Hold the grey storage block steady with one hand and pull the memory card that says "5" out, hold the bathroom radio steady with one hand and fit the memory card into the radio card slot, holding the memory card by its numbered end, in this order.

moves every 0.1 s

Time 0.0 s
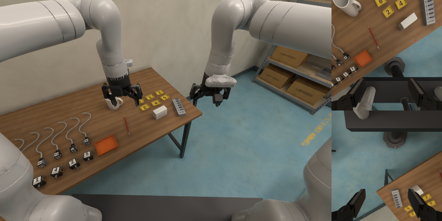C547 R546607350500600500400500502086e592526286 L461607350500600500600500498085e420524283

hold
hold
R499501501501500500489 L501501501500498500460
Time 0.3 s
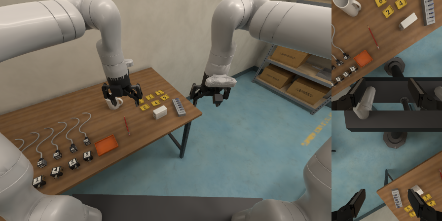C547 R546607350500600500400500502086e592526286 L461607350500600500600500498085e420524283

R499503502502500501500 L503503504501495500460
R499506504503499501500 L506506507502491500460
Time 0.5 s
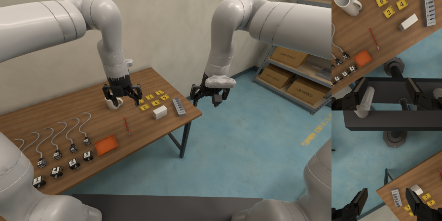C547 R545608350500600502400499502075e592525286 L462608351500600501600500502071e421524283

R499509506505499501500 L509508510503487501463
R498511508507499502500 L511510513504483501500
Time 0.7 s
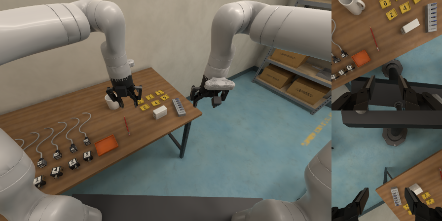C547 R545610352499600505400499501075e592525284 L464609353499600503599501512043e422524285

R498512509508498502500 L514511514505481500500
R497513509508498502500 L514512515505480500500
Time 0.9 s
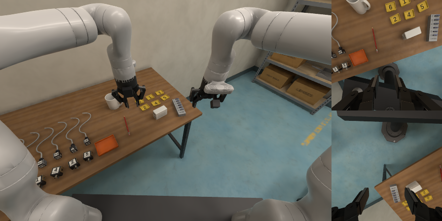C547 R544613354497599511400497499075e592524282 L467612356498600506596500527034e423525287

R497513509508498502500 L513512515505480499500
R498512509508499502500 L513511515506480499500
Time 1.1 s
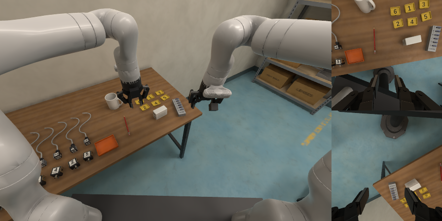C547 R544616356496599516400496498075e592524280 L470615359497600509591499542034e425526290

R498512509508499502500 L513511515506480499500
R497513509508498502500 L514511515506481498500
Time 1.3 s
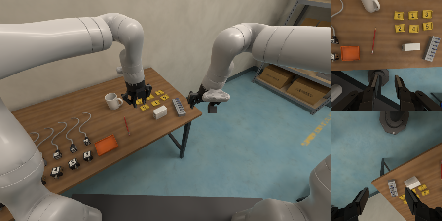C547 R543619358494597522400495497075e592523278 L473617363496599513583496556034e428526292

R497512509509498501500 L513511515506481498500
R497512509509499501500 L514512514506480498500
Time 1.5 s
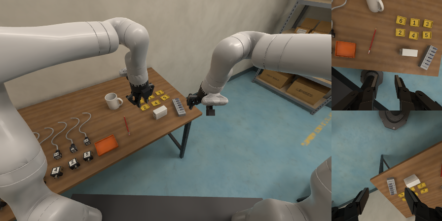C547 R543622360493596528400494495075e592523276 L476620366495599516574492567034e430527294

R497513509508499502500 L514512515506480497500
R497513509508498502500 L513511515506481497500
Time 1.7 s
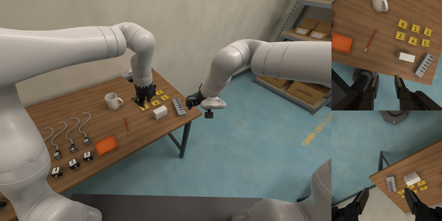C547 R542625362492594533400493494075e592523276 L479622370494598520562488578034e433528296

R498512509509498502500 L513512515506481496500
R498513509509498501500 L514511515507481496500
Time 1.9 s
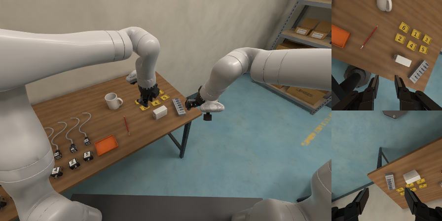C547 R541628364490591539401492492075e592523275 L482625373494597523549483586034e436529298

R497513509509499501500 L514512515507481496500
R497512508508499502500 L514511515507481496500
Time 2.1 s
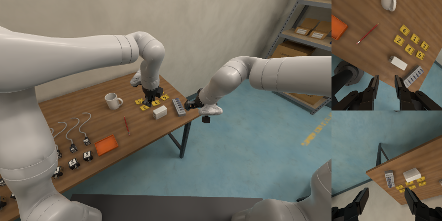C547 R541631367489589545401492490075e591523275 L485628377493596527535477591034e439531299

R498511508508498502500 L513511514506481495500
R498512508508499501500 L512510514506483495500
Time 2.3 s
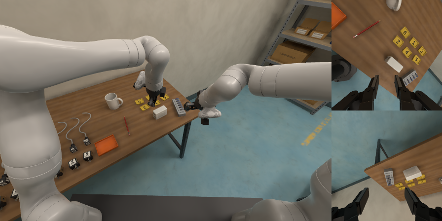C547 R540633368487586550401492488075e591523275 L488630380492595530520472594034e443532301

R498511508507499501500 L510509513506484496500
R497509507507499501500 L511508511505486496500
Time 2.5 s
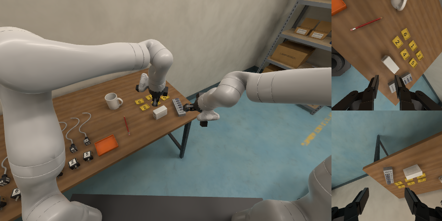C547 R540636370486583554401492487075e589523276 L491632383491594533506468594034e446533302

R499509506506499500500 L510508510505487496500
R497509505506499500500 L508508510505488496500
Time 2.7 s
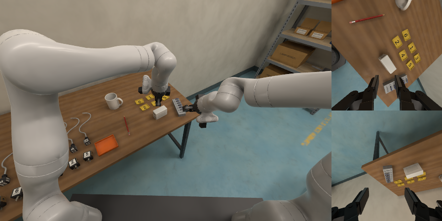C547 R539638372485580558401492486075e587523277 L493634385490593535496464593034e449535303

R499508505505500501500 L509507509504490496500
R498506504505499501500 L507506508504491497500
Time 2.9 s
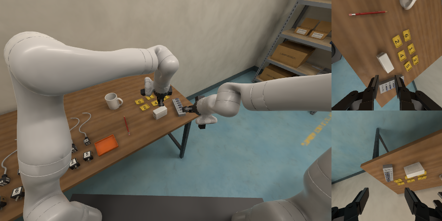C547 R539640373484578560401492486075e585523278 L495636387490592537487462591034e452536304

R499505504504499500500 L505504506503492497500
R499503503503499500500 L505503504503494497500
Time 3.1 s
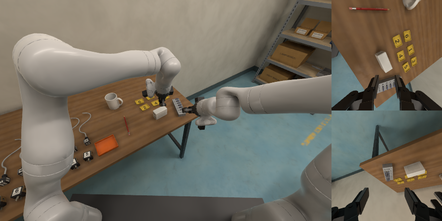C547 R539641374484576563402492484075e582523278 L496637389490592539480460589034e454537304

R499502503502500500500 L503503505502495498500
R500502502502500500500 L503504503501496499500
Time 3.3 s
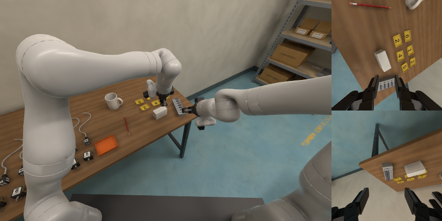C547 R539641374484575564402492484075e581524279 L497638390490591540476459588034e455537304

R498503502502500501500e491501500 L503503504502496499500
R500504501502500500500e492501501 L504502503502496498500
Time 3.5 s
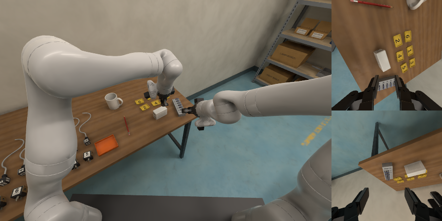C547 R538642375483574565402492484075e579524279 L497638391489591541473458587034e456538304

R500504501502500499500 L503503504502495498500
R501504502502500500500 L503503504502495498500
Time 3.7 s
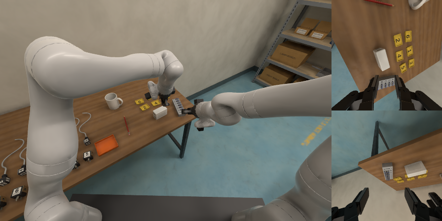C547 R538643375484573566402493484075e578524280 L498639391489590541468457585034e457538304

R499503503502499501500 L505504503502495498500
R499505504503499500500e501503510 L505504506503494497500
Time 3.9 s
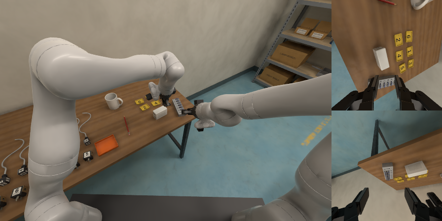C547 R538644375483573567402492483075e579524282 L499640392489590542464457583034e458539305

R499505505505500500500 L507506508503492496500
R498508505505500501500 L507507509504490496500
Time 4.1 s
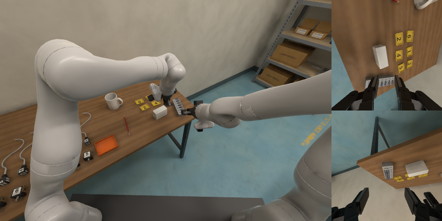C547 R538646377483570569402493483075e579525285 L500641394489589544458456579034e460540305

R497506506505499501500 L509507509505489495500
R497508506505499501500 L510507510505488494500
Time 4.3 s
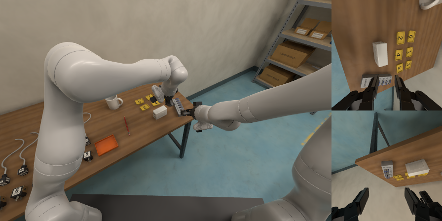C547 R537647378482567572402493482075e580527289 L503643396488588546450455574034e463542305

R498510507507499501500 L509508512506486494500
R497512508508499501500 L512511513506485493500
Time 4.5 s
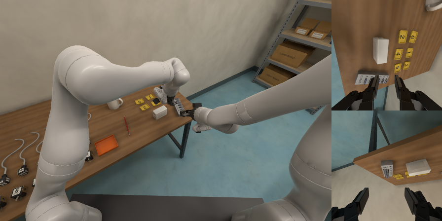C547 R537649380481564575402493481075e580529296 L505644399488587548440455566034e467544306

R497513509508499501500 L513512514507484492500
R497513510508499501500 L513511516508482491500
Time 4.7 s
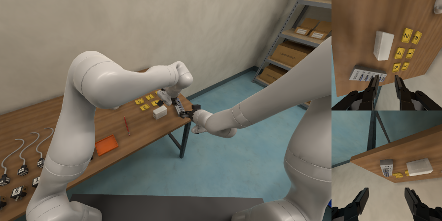C547 R536652381480559578402494480075e580533304 L507647402486585551429456555034e472547307

R498514510509499501500 L516512516508482489500
R498515510510499500500 L515513516509482489500
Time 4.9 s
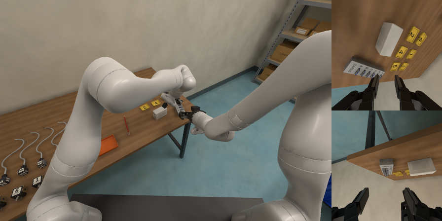C547 R536655384479554582402494479075e578538313 L511650405486583554419460542034e477551307

R497515509510499500500 L515513517509482489500
R497514510510499501500 L516513516509482488500
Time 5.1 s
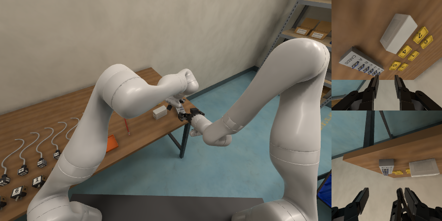C547 R535658386478548585403495477075e575545322 L514653409485581557410465527034e482555307

R497516511510499501500 L515513518509482488500
R497516511510500500500 L515514517509482488500
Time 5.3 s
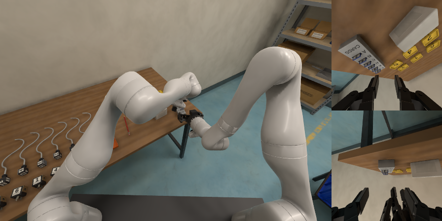C547 R534661388477541588403496476075e572553331 L518656413484578560404472511034e488560308

R498516511510500500500 L516514517510482487500
R498515510510499500500 L516512516510484487500
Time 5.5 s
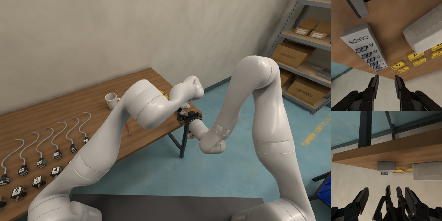C547 R533665390476535591403497476075e569562338 L521659417483575564402482495034e493566308

R498514509509500500500e479539522 L514512515508485488500
R498510507507500500500e481531515 L510509512507488490500
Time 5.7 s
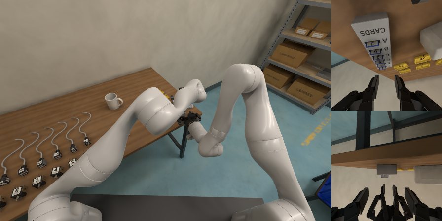C547 R533668392476529593403499475075e565571343 L524661421482573566402492482034e497572308

R499507505505500500500 L508506508505493493500
R500504503503500500500 L505503504503497497500
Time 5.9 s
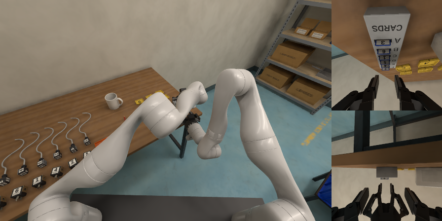C547 R532669393476526594403499475075e562576345 L526663422483571568403499476034e500575308

R499502501 L500501502501498499500
hold
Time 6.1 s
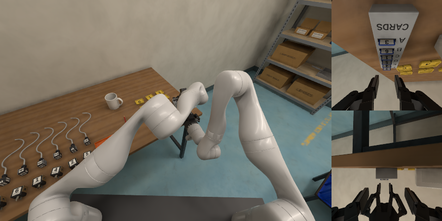C547 R532670394475525594403500475075e562577346 L526664423482571568403500475034e500577308

hold
hold
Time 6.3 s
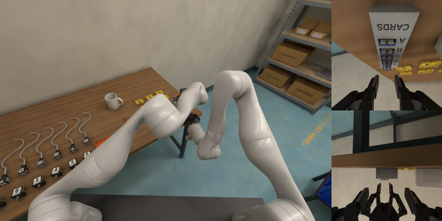C547 R532670394475525594403500475075e562577346 L526663423482571568403500474034e500576308

hold
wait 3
R500501502
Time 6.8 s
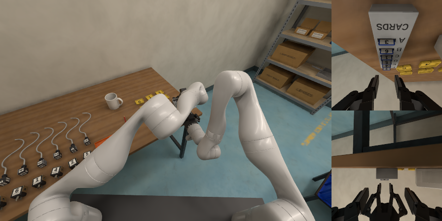C547 R532670394475525594403500475075e562577346 L526663423482571568403500475034e500576308

R499503504
R498508509 L500501501
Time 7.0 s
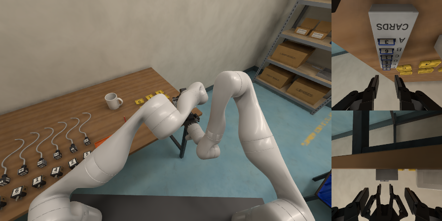C547 R532671395475525594403500475075e562578346 L526663423482571568403500475034e500576308

R497512513 L500503500
R496514515 L500509500
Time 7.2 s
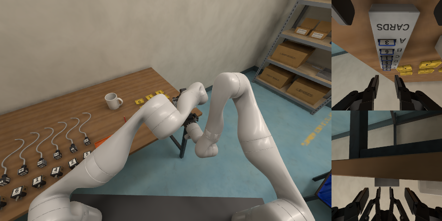C547 R531673398475524594403500475075e562580347 L526664423482571568403500475034e500577308

R496513513500500500470 L500514500
R497509509 L500515500
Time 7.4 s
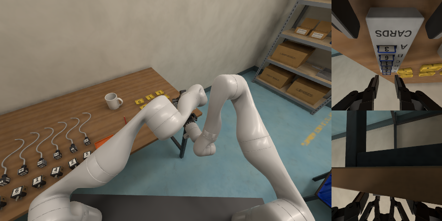C547 R530676401476524594403500475075e561582349 L526668423482571568403500474034e501578308

R499505505 L500513500
R500502502 L500509500
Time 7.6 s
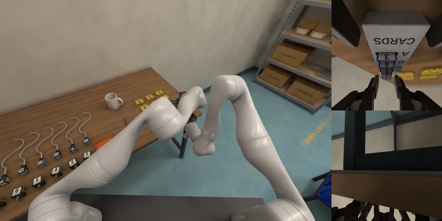C547 R530677402475524594403500475075e561583349 L526670423482571568403500475034e502580309

L500505500
hold
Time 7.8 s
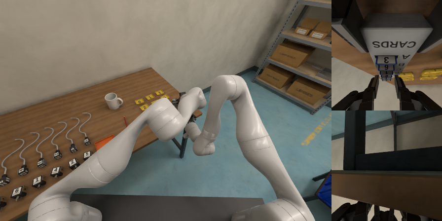C547 R530677402475524594403500475052e561583349 L526671423482571568403500474034e502580309

hold
L500501500500500500480
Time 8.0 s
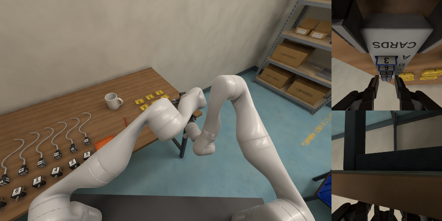C547 R530677402475524594403500475052e561583349 L526671423482571568403500475034e502581309

R500500500500500500492
L500500500
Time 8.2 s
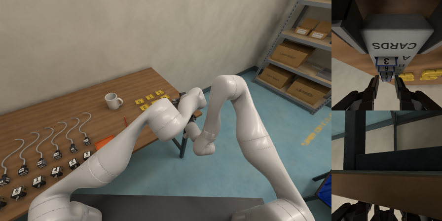C547 R530677402475524594403500475052e561583349 L526671423482571568403500474031e502581309

hold
hold
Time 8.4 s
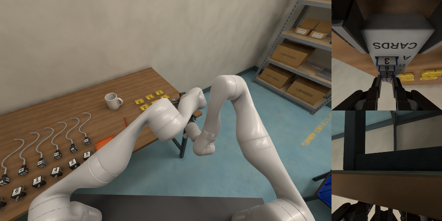C547 R530677402475524594403500475052e561583349 L526671423482571568403500474023e502581309

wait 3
L500498500
L500495500
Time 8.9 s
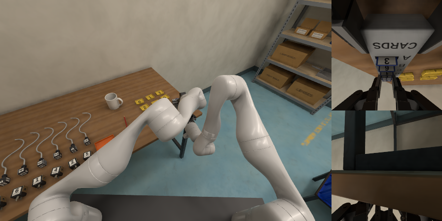C547 R530677402475524594403500475052e562583349 L526671423482571568403500475023e502581309

L500488500
L500482500
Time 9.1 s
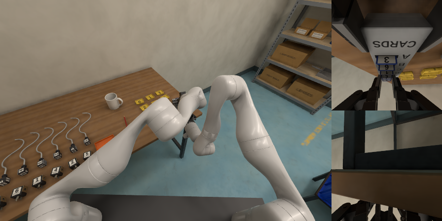C547 R530677402475523594403500474052e561584349 L526670423482571568403500474023e502580309

L501478500
L500478500
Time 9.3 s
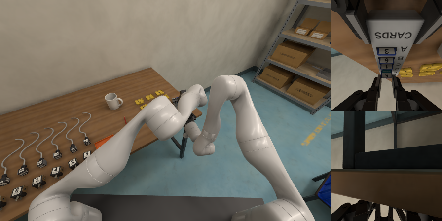C547 R530677402475524594403500475052e561584349 L527665423482571568403500475023e501577308

L499487500
L499499499
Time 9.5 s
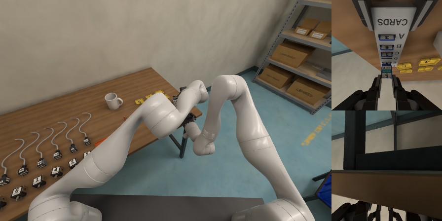C547 R530677402475525594403500475052e562583349 L526661423482571568403500475023e499575308

hold
hold
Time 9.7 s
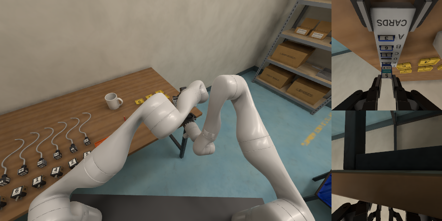C547 R530677402475525594403500475052e562583349 L526661423482571568403500475023e500575308

hold
hold
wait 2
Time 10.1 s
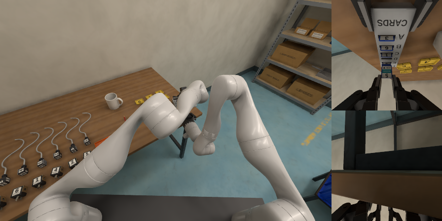C547 R530677402475525594403500475052e562583349 L526661423482571568403500474023e500575308

hold
L499501500
hold
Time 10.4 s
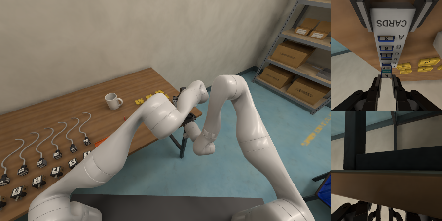C547 R530677402475525594403500475052e562583349 L526661423482571568403500474023e500575308

L500500500
hold
R500500500501500500515
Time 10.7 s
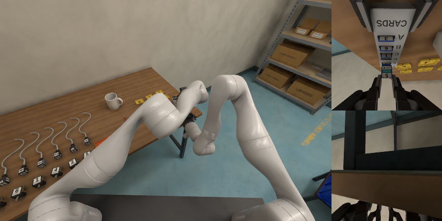C547 R530677402475525594403500475052e562583349 L526661423482571568403500474023e500575308

hold
R500500500500500500500 L498499500500500499500
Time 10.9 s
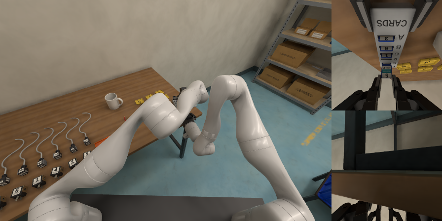C547 R530677402475524594403500475052e561583349 L526661423482571568403500474023e500575308

L494497498500499497500
R500499500 L490495496500497494500
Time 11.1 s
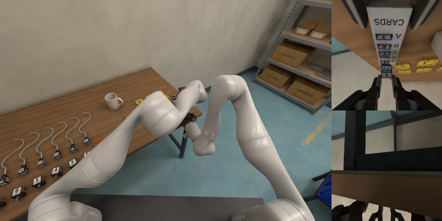C547 R530677402475525594403500475067e562583349 L524661422483571568404503473023e499574307

R500498499 L485494494500495491500
R500495497 L480493492499493488500
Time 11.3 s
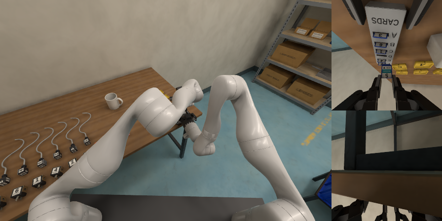C547 R530677401475525594403500475067e561583349 L521659421486572567406511469023e497569306

R501488493 L476492491499492485500
R503483488 L474490490499491483500
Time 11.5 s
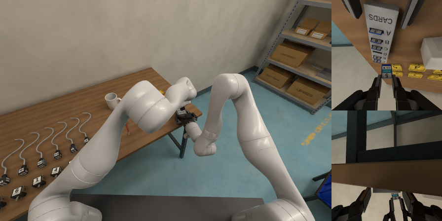C547 R531674400475524594403500475067e562581348 L515657419491574566410522462023e493563304

R503481485 L473491489498491483500
R502481486499500501500 L474492489498491483500
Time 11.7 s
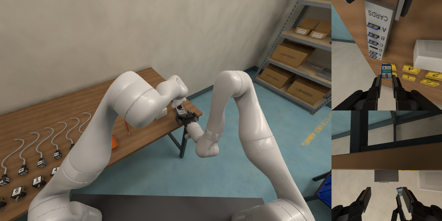C547 R531670396475525594403499474067e562577346 L509655416496576565417533456023e487556302

R500486492496501502500 L476492490497491484500
R499492497493501503500 L477492490497491485500
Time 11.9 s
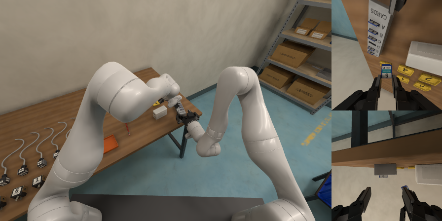C547 R531667395475528593403497475067e563572343 L504653414501577564425542449023e481550302

R495496500490501505500 L478492491497491487500
R494498503488502506500 L480494491497492488500
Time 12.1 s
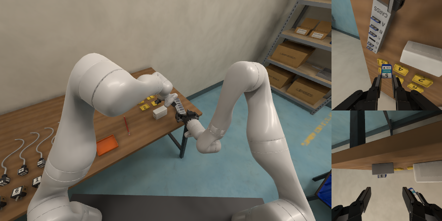C547 R530666395475534591403490477067e566566340 L499652412504578562433548444023e475546301

R492498504487502507500e527473485 L481494493497493488500
R492498504486503507500e533477487 L482494494497493488500
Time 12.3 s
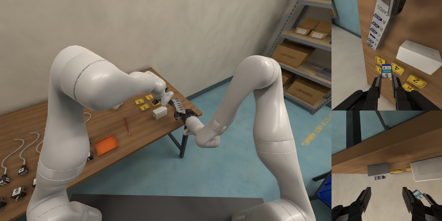C547 R528666396475542588403483481067e572560337 L495650411508579561441553439023e469542301

R492498504486503506500e527477484 L484495493497493489500
R491497503486502506500e518477481 L485496492497494490500
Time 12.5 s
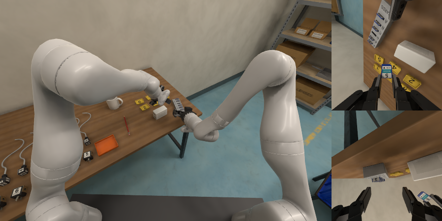C547 R526666397475549583404477485067e577556334 L491650409511579560449556435023e463539302

R493498503486503506500 L486497493497494490500
R492498503487503506500 L487498494497493490500
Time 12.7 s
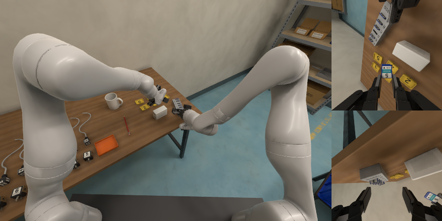C547 R524665397475556579405471490067e580551330 L488649407514580559457559431023e457537302

R492498503487504506500 L488500493497493490500
R493498503487504506500 L489500493497494490500
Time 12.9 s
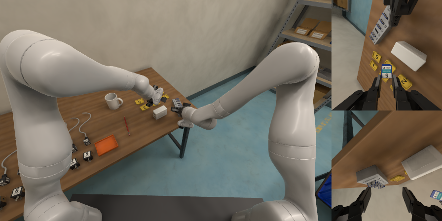C547 R523665398474562574406466497067e581548327 L486649406517580558466560428023e453535302

R492498502487504505500 L490500494496494490500
R494499502488504504500 L491501494496495491500
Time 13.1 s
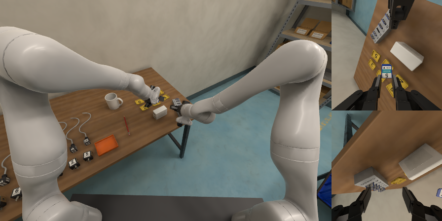C547 R521665399474568569408462503067e581546324 L484649404521580557474560425023e447534303

R493498502489503504500 L491501494497495492500
R495499502489504503500e474489481 L493501495497495492500
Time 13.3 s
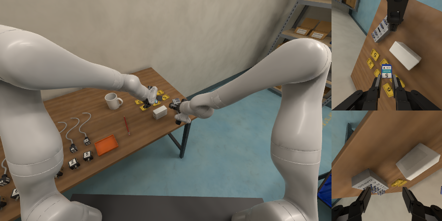C547 R520665399474573563409460509067e578543321 L482649403523580556480560422023e443533303

R495499502492503502500e470490481 L495502496497496494500
R495499501494502502500 L495501497498497496500
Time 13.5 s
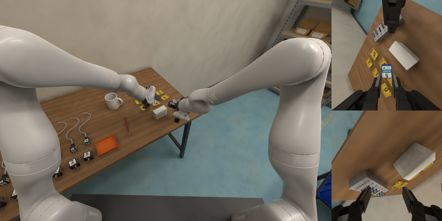C547 R518664399474576560410459513067e572541316 L481649402525580555485559421023e439533304

R500501501495503501500 L497500497498498496500
R498499501496502501500 L497501498499498497500
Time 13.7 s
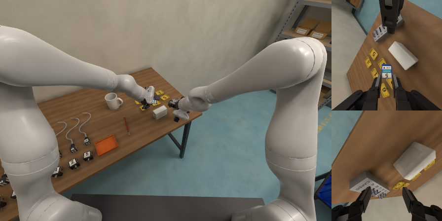C547 R518664400474578558411458516067e565540313 L480650402526580554488559420023e437533305

R497501500496501501500 L498501498499498497500
R499500501497502501500 L499501498
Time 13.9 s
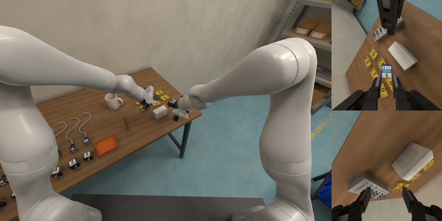C547 R518664400474579556411458518067e557540309 L480650401527580554491558419023e436532305

R499499501497502501500 L497501499499499498500
R498499501497501500500e475505490 L499501498499499497500
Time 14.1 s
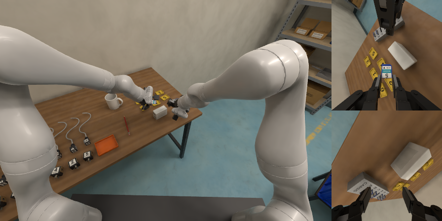C547 R517663400474580554412457520067e551541306 L479650401528579554492558419023e434532305

R498501502496502500500e473507491 L498501498498498497500
R496500501494503502500e470510492 L497502496497496495500
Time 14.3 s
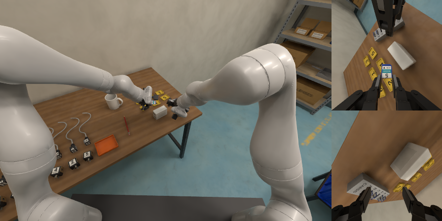C547 R516663401474582552413458523067e545542304 L479650400529580553496557418023e433532306

R495499502492504502500e470513494 L496503496497495493500
R494499502490505502500e475514499 L496505495497495493500
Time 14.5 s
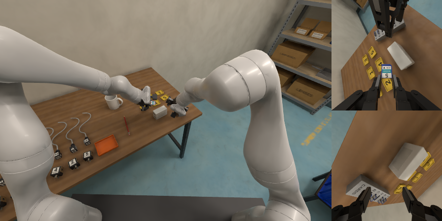C547 R515663401474584548414457527067e539545303 L478651399531579553501555417023e429532306

R494499503489506502500e480515504 L496506494496495492500
R494499504488506502500e484515508 L496507493495495491500
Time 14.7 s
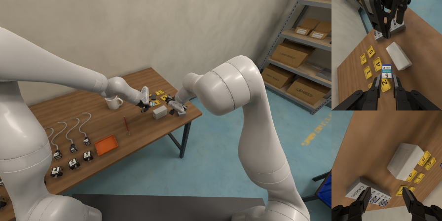C547 R514663402475588540417459537067e534548303 L477652398534579551509552415023e425533308

R492500504487506502500 L496508494495494491500
R492499504487507502500 L497508493495494490500
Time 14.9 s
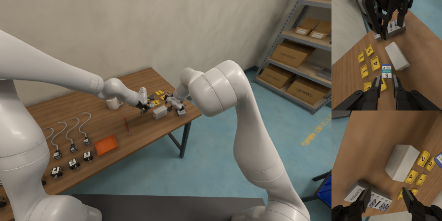C547 R512662402475591533419462545067e531552306 L476654396537578550517547413023e420534310

R493499504486508502500e497516520 L496508492494493489500
R492498504486508502500e500518524 L495508492494493489500
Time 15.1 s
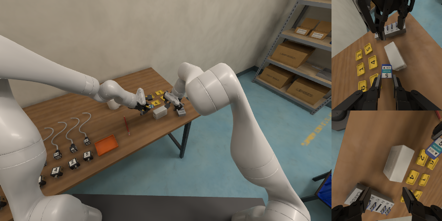C547 R510662403476594524423466554067e530555310 L475656394540577549526541413023e413535312

R492499504485508501500e500522526 L496509492493493489500
R490498504485508501500 L496509492493493489500
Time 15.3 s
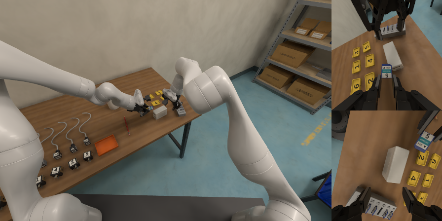C547 R508661404477596515427473563067e530560315 L474658393544576547534534412023e406538314

R491499504485508501500 L496509492493493489500
R491499504485508500500 L496509491493493490500
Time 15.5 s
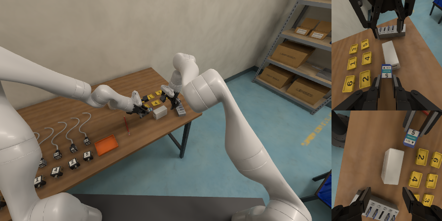C547 R506661404478597505431480570067e530566322 L473660390548575546541526413023e399541316

R491499504486508500500 L496508493493493490500
R491499503487507500500 L496509492493494490500
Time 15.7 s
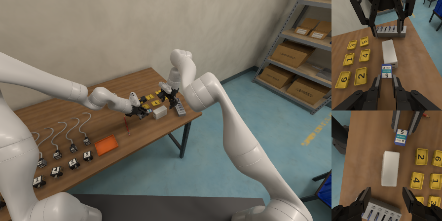C547 R504660405479598497436488576067e532573329 L473662389551574544548518414023e393544318

R493499503489506500500 L496508493493494490500
R494499503491505500500 L497507494493494491500
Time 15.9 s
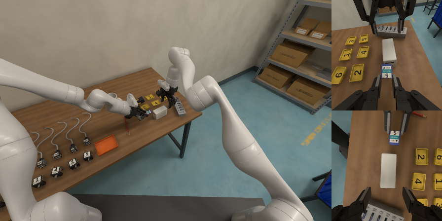C547 R503660406479597490439495579067e535580335 L472663387554573543553510416023e385548320

R496499503493504500500 L499508493494495492500
R498500501495502500500 L499507495495496494500
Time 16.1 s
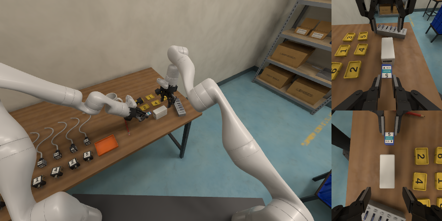C547 R502660406480597486442500581067e538586340 L471665386556572541557503418023e380552321

R498501501498501501500 L499505497497498496500
hold
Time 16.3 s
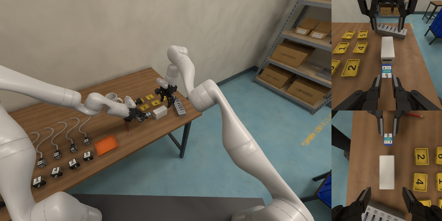C547 R502660406480597485442500582067e539588342 L471666385558571541557500418023e377554322

R500500501
L500500500500499500500
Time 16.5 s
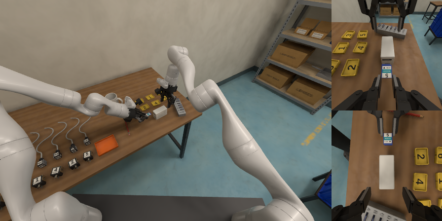C547 R502660406479597485442500582067e540588342 L471666385558571541558500418023e377555322

hold
hold
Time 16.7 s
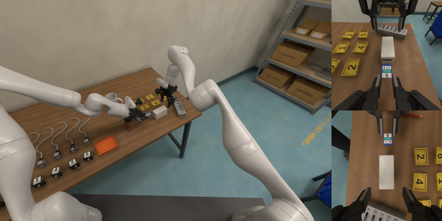C547 R502660406479597485442500582067e540588342 L471666385557571541558500419023e377555322

hold
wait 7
R500502500 L501499500
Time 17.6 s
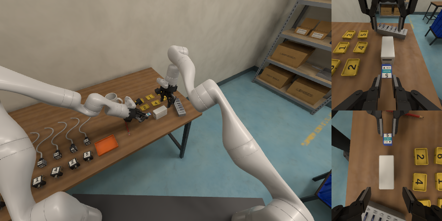C547 R502660406479597485442500582067e540588342 L471666385557571541558500419023e377555322

R499505499
R499512499 L501501500
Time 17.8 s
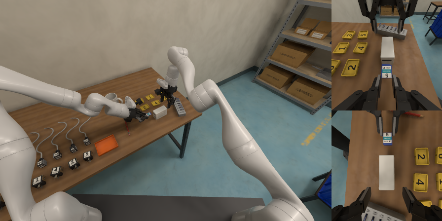C547 R501661406479597485442500581067e539588342 L471666385557571541558500419023e377555322

R498518499 L501503501
R499522498 L504506503500500499500
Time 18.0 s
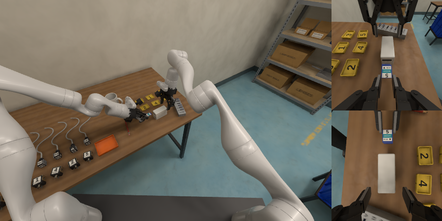C547 R501666406479597485442500582067e538588342 L472667386558571541558500419023e377555323

R498520498500500500466 L506508504
R499513499 L506510504501500499500
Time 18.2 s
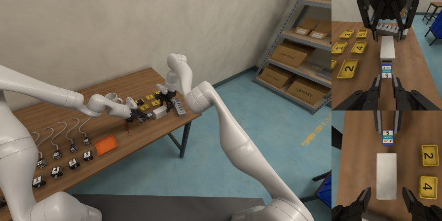C547 R501669405479597485442500581067e536589341 L473668386558570541558500419023e376558326

R500507500 L506510503501500499500
R499503500 L504507503501500499500
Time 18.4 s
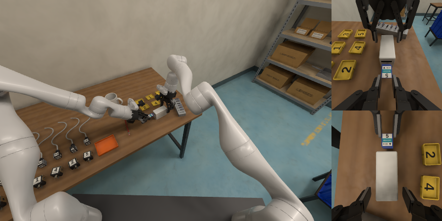C547 R501671405479597485442500582067e536589341 L474671387559570542558500419023e375562328

L502503502
hold
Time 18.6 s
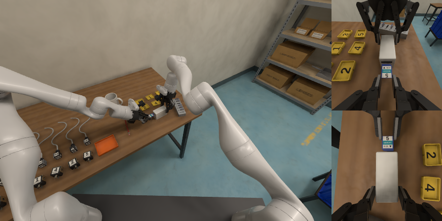C547 R501672405479597485442500582043e535590341 L475671387559569542558500418023e374564330

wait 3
R500500500500500500491
hold
hold
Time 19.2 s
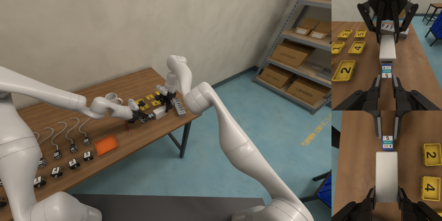C547 R501672405479597485442500582040e535589341 L475671387559569542558500419023e374564330

hold
hold
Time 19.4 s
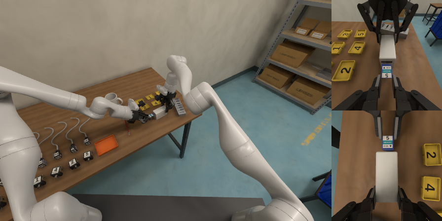C547 R501672405479597485442500582040e535590341 L475671387559569542558500419023e374564330

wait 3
L501500501
L502500501
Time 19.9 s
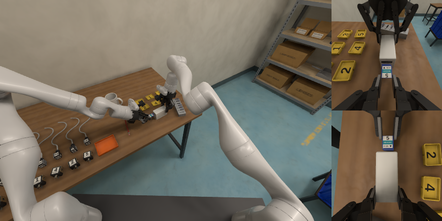C547 R501672405479597485442500582040e535590341 L475671388559569542558500419023e374564330

L503500502
L503500502
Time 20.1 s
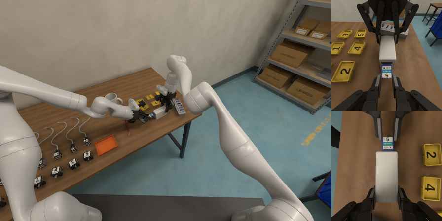C547 R501672405479597485442500582040e535590341 L475671388559569542558500419023e375564330

L504500502
L505500503
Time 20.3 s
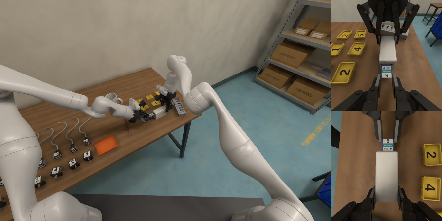C547 R501672405479597485442500582040e535590341 L476671389559569542558500419023e375564330

L505500503
L504500503
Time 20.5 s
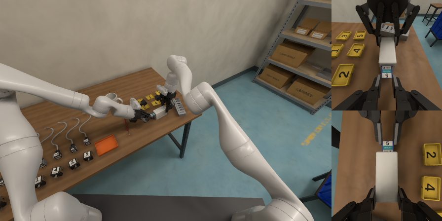C547 R501672405479597485442500582040e535589341 L477671389559569542558500419023e376564331

L504500503
L505500503
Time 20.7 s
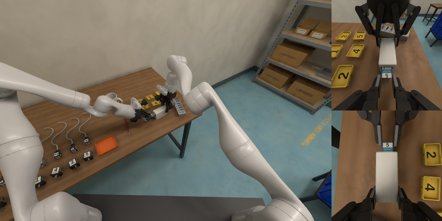C547 R501672405479597485442500582040e535590341 L478671390559569542558500419023e377564332

L505500503
L504500503
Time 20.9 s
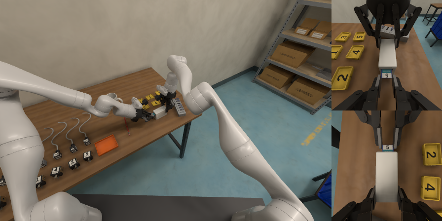C547 R501672405479597485442500582040e535590341 L479671391559569542558500419023e379564332

L504500503
L505500504
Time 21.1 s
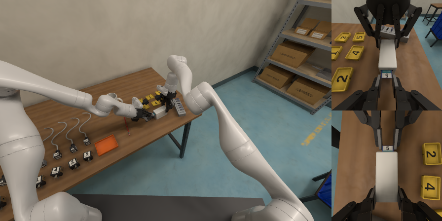C547 R501672405479597485442500582040e535590341 L480671391559569542558500419023e379564333

L506500504
L506500504
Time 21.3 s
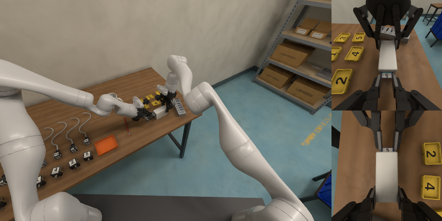C547 R501672406479597485442500582040e535590341 L481671392559569542558500419023e381563333

L506500504
hold
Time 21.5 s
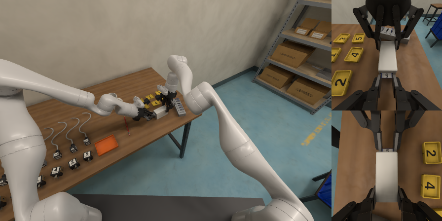C547 R502672406479597486443500582040e536590341 L482671392559569542558500418023e381564334

L504500502
L502500501
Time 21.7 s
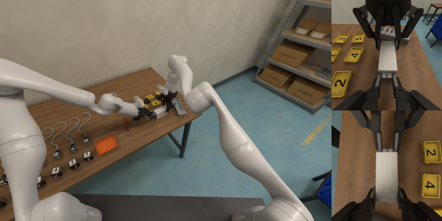C547 R502672406479597486443500582040e536590341 L482671392559569542558500419023e382563334

L501500501
L500500500
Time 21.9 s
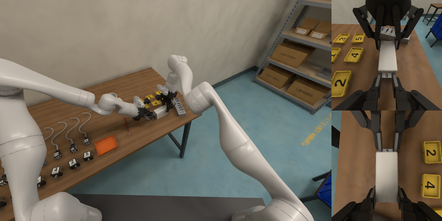C547 R502672406479597486443500582040e536590341 L482671392559569542558500418023e382564334

L499500499
L499500499
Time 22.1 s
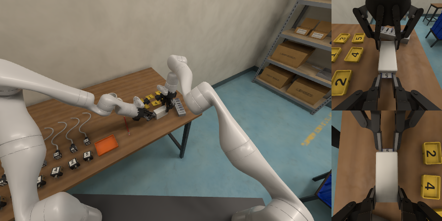C547 R501672406479597485442500582040e535590341 L481671392559569542558500419023e381564333

hold
hold
L501500500500501500517
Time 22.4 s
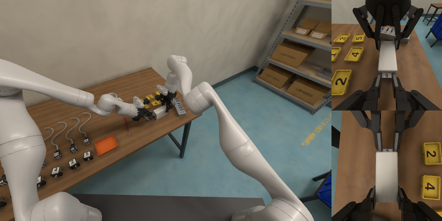C547 R501672406479597485442500582040e535590341 L481671392559569542558500419023e381564333

hold
hold
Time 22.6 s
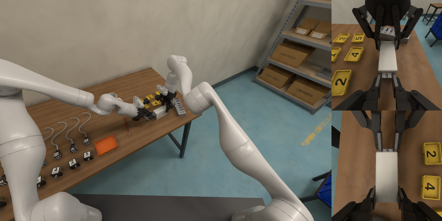C547 R501672405479597485442500582040e535589341 L481671392559569542557500418023e381564333

hold
hold
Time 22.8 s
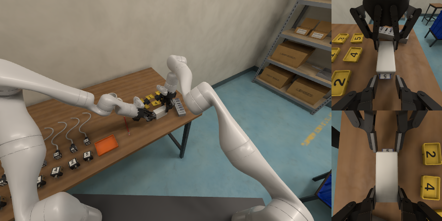C547 R501672405479597485442500582040e535590341 L481671391559569541557500418040e381564333

L499500502
R500500500499500500535
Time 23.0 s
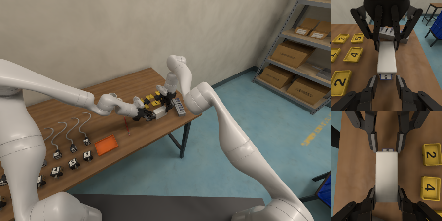C547 R501672405479597485442500582040e535589341 L481671392559569541557500418040e381563333

L498500500
L496500498
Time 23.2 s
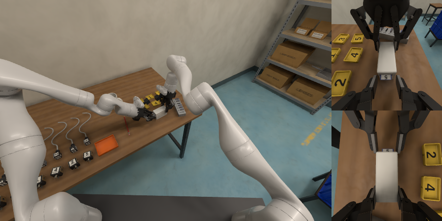C547 R501672405479597485442501582040e535590341 L481671392559569541557500418040e381564333

L493499496
L492496494
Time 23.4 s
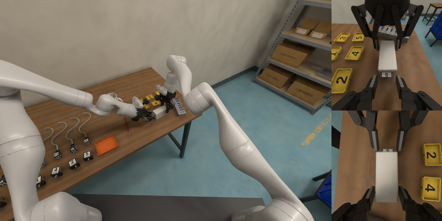C547 R501672405479597485442501582058e536590341 L480671391559569542557500418040e379563332

L491490493
R500499500 L490484493
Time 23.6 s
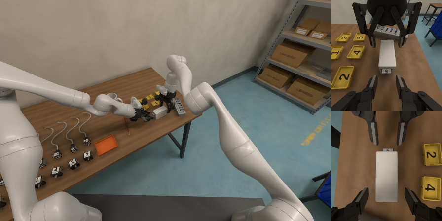C547 R501672405479597485442501582075e536590341 L477669389559569542557500418040e378561330

R500496500 L490478492
R500491500 L490476493
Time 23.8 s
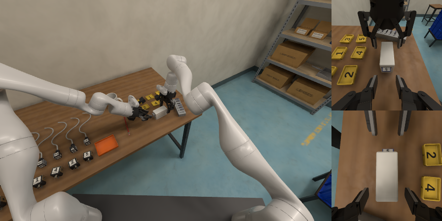C547 R501671405479597484442501582075e536590341 L475664388559569542558500418040e378556324

R501480500 L492478494
R502471499 L493482495
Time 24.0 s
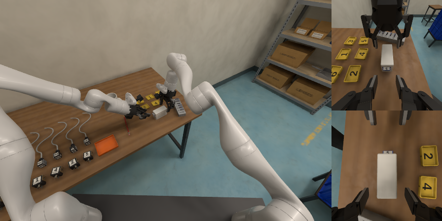C547 R501667405479597484442501582075e537589341 L473659386559569542558500418040e379551319

R506465496 L495488497
R509468492 L498495499
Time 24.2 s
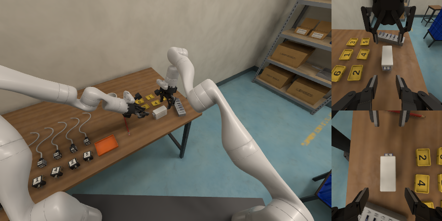C547 R502659404479597485442500582075e538585340 L472656386559569542558500418040e380547315

R511478490 L500499500
R510489490500499500500
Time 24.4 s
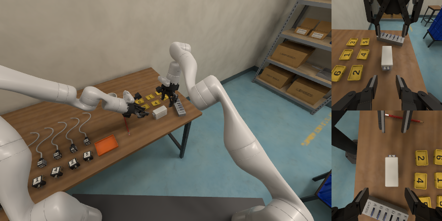C547 R504654402479597485442500582075e538580338 L472656386559569542557500418040e380547315

R507496494
L500500500
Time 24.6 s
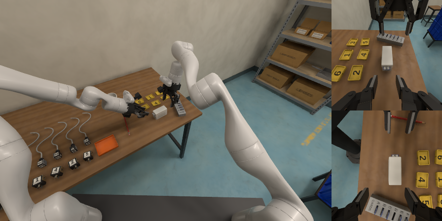C547 R506653401479597485442500581075e538577336 L472656386559569542557500418040e380547315

hold
hold
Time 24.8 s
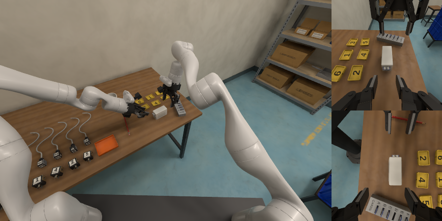C547 R506653401479597485442500581075e537577335 L472656386559569541557500418040e380547315

hold
hold
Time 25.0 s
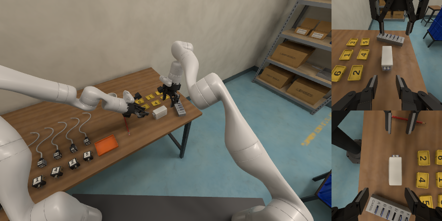C547 R506653401479597485442500581075e537577336 L472656386559569541557500418040e380547315

hold
hold
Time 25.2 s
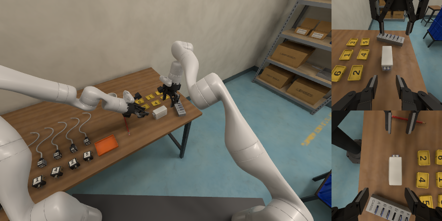C547 R506653401479597485442500581075e538577336 L472656386559569541557500418040e380547315

hold
hold
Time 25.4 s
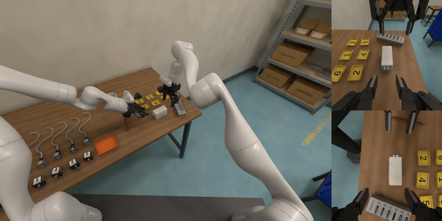C547 R506653401479597485442500581075e538577336 L472656386559569541557500418040e380547315

hold
hold
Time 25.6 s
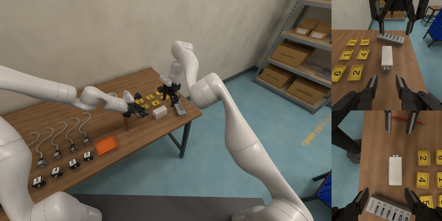C547 R506653401479597485442500581075e538577336 L472656386559569541557500418040e380547315

done
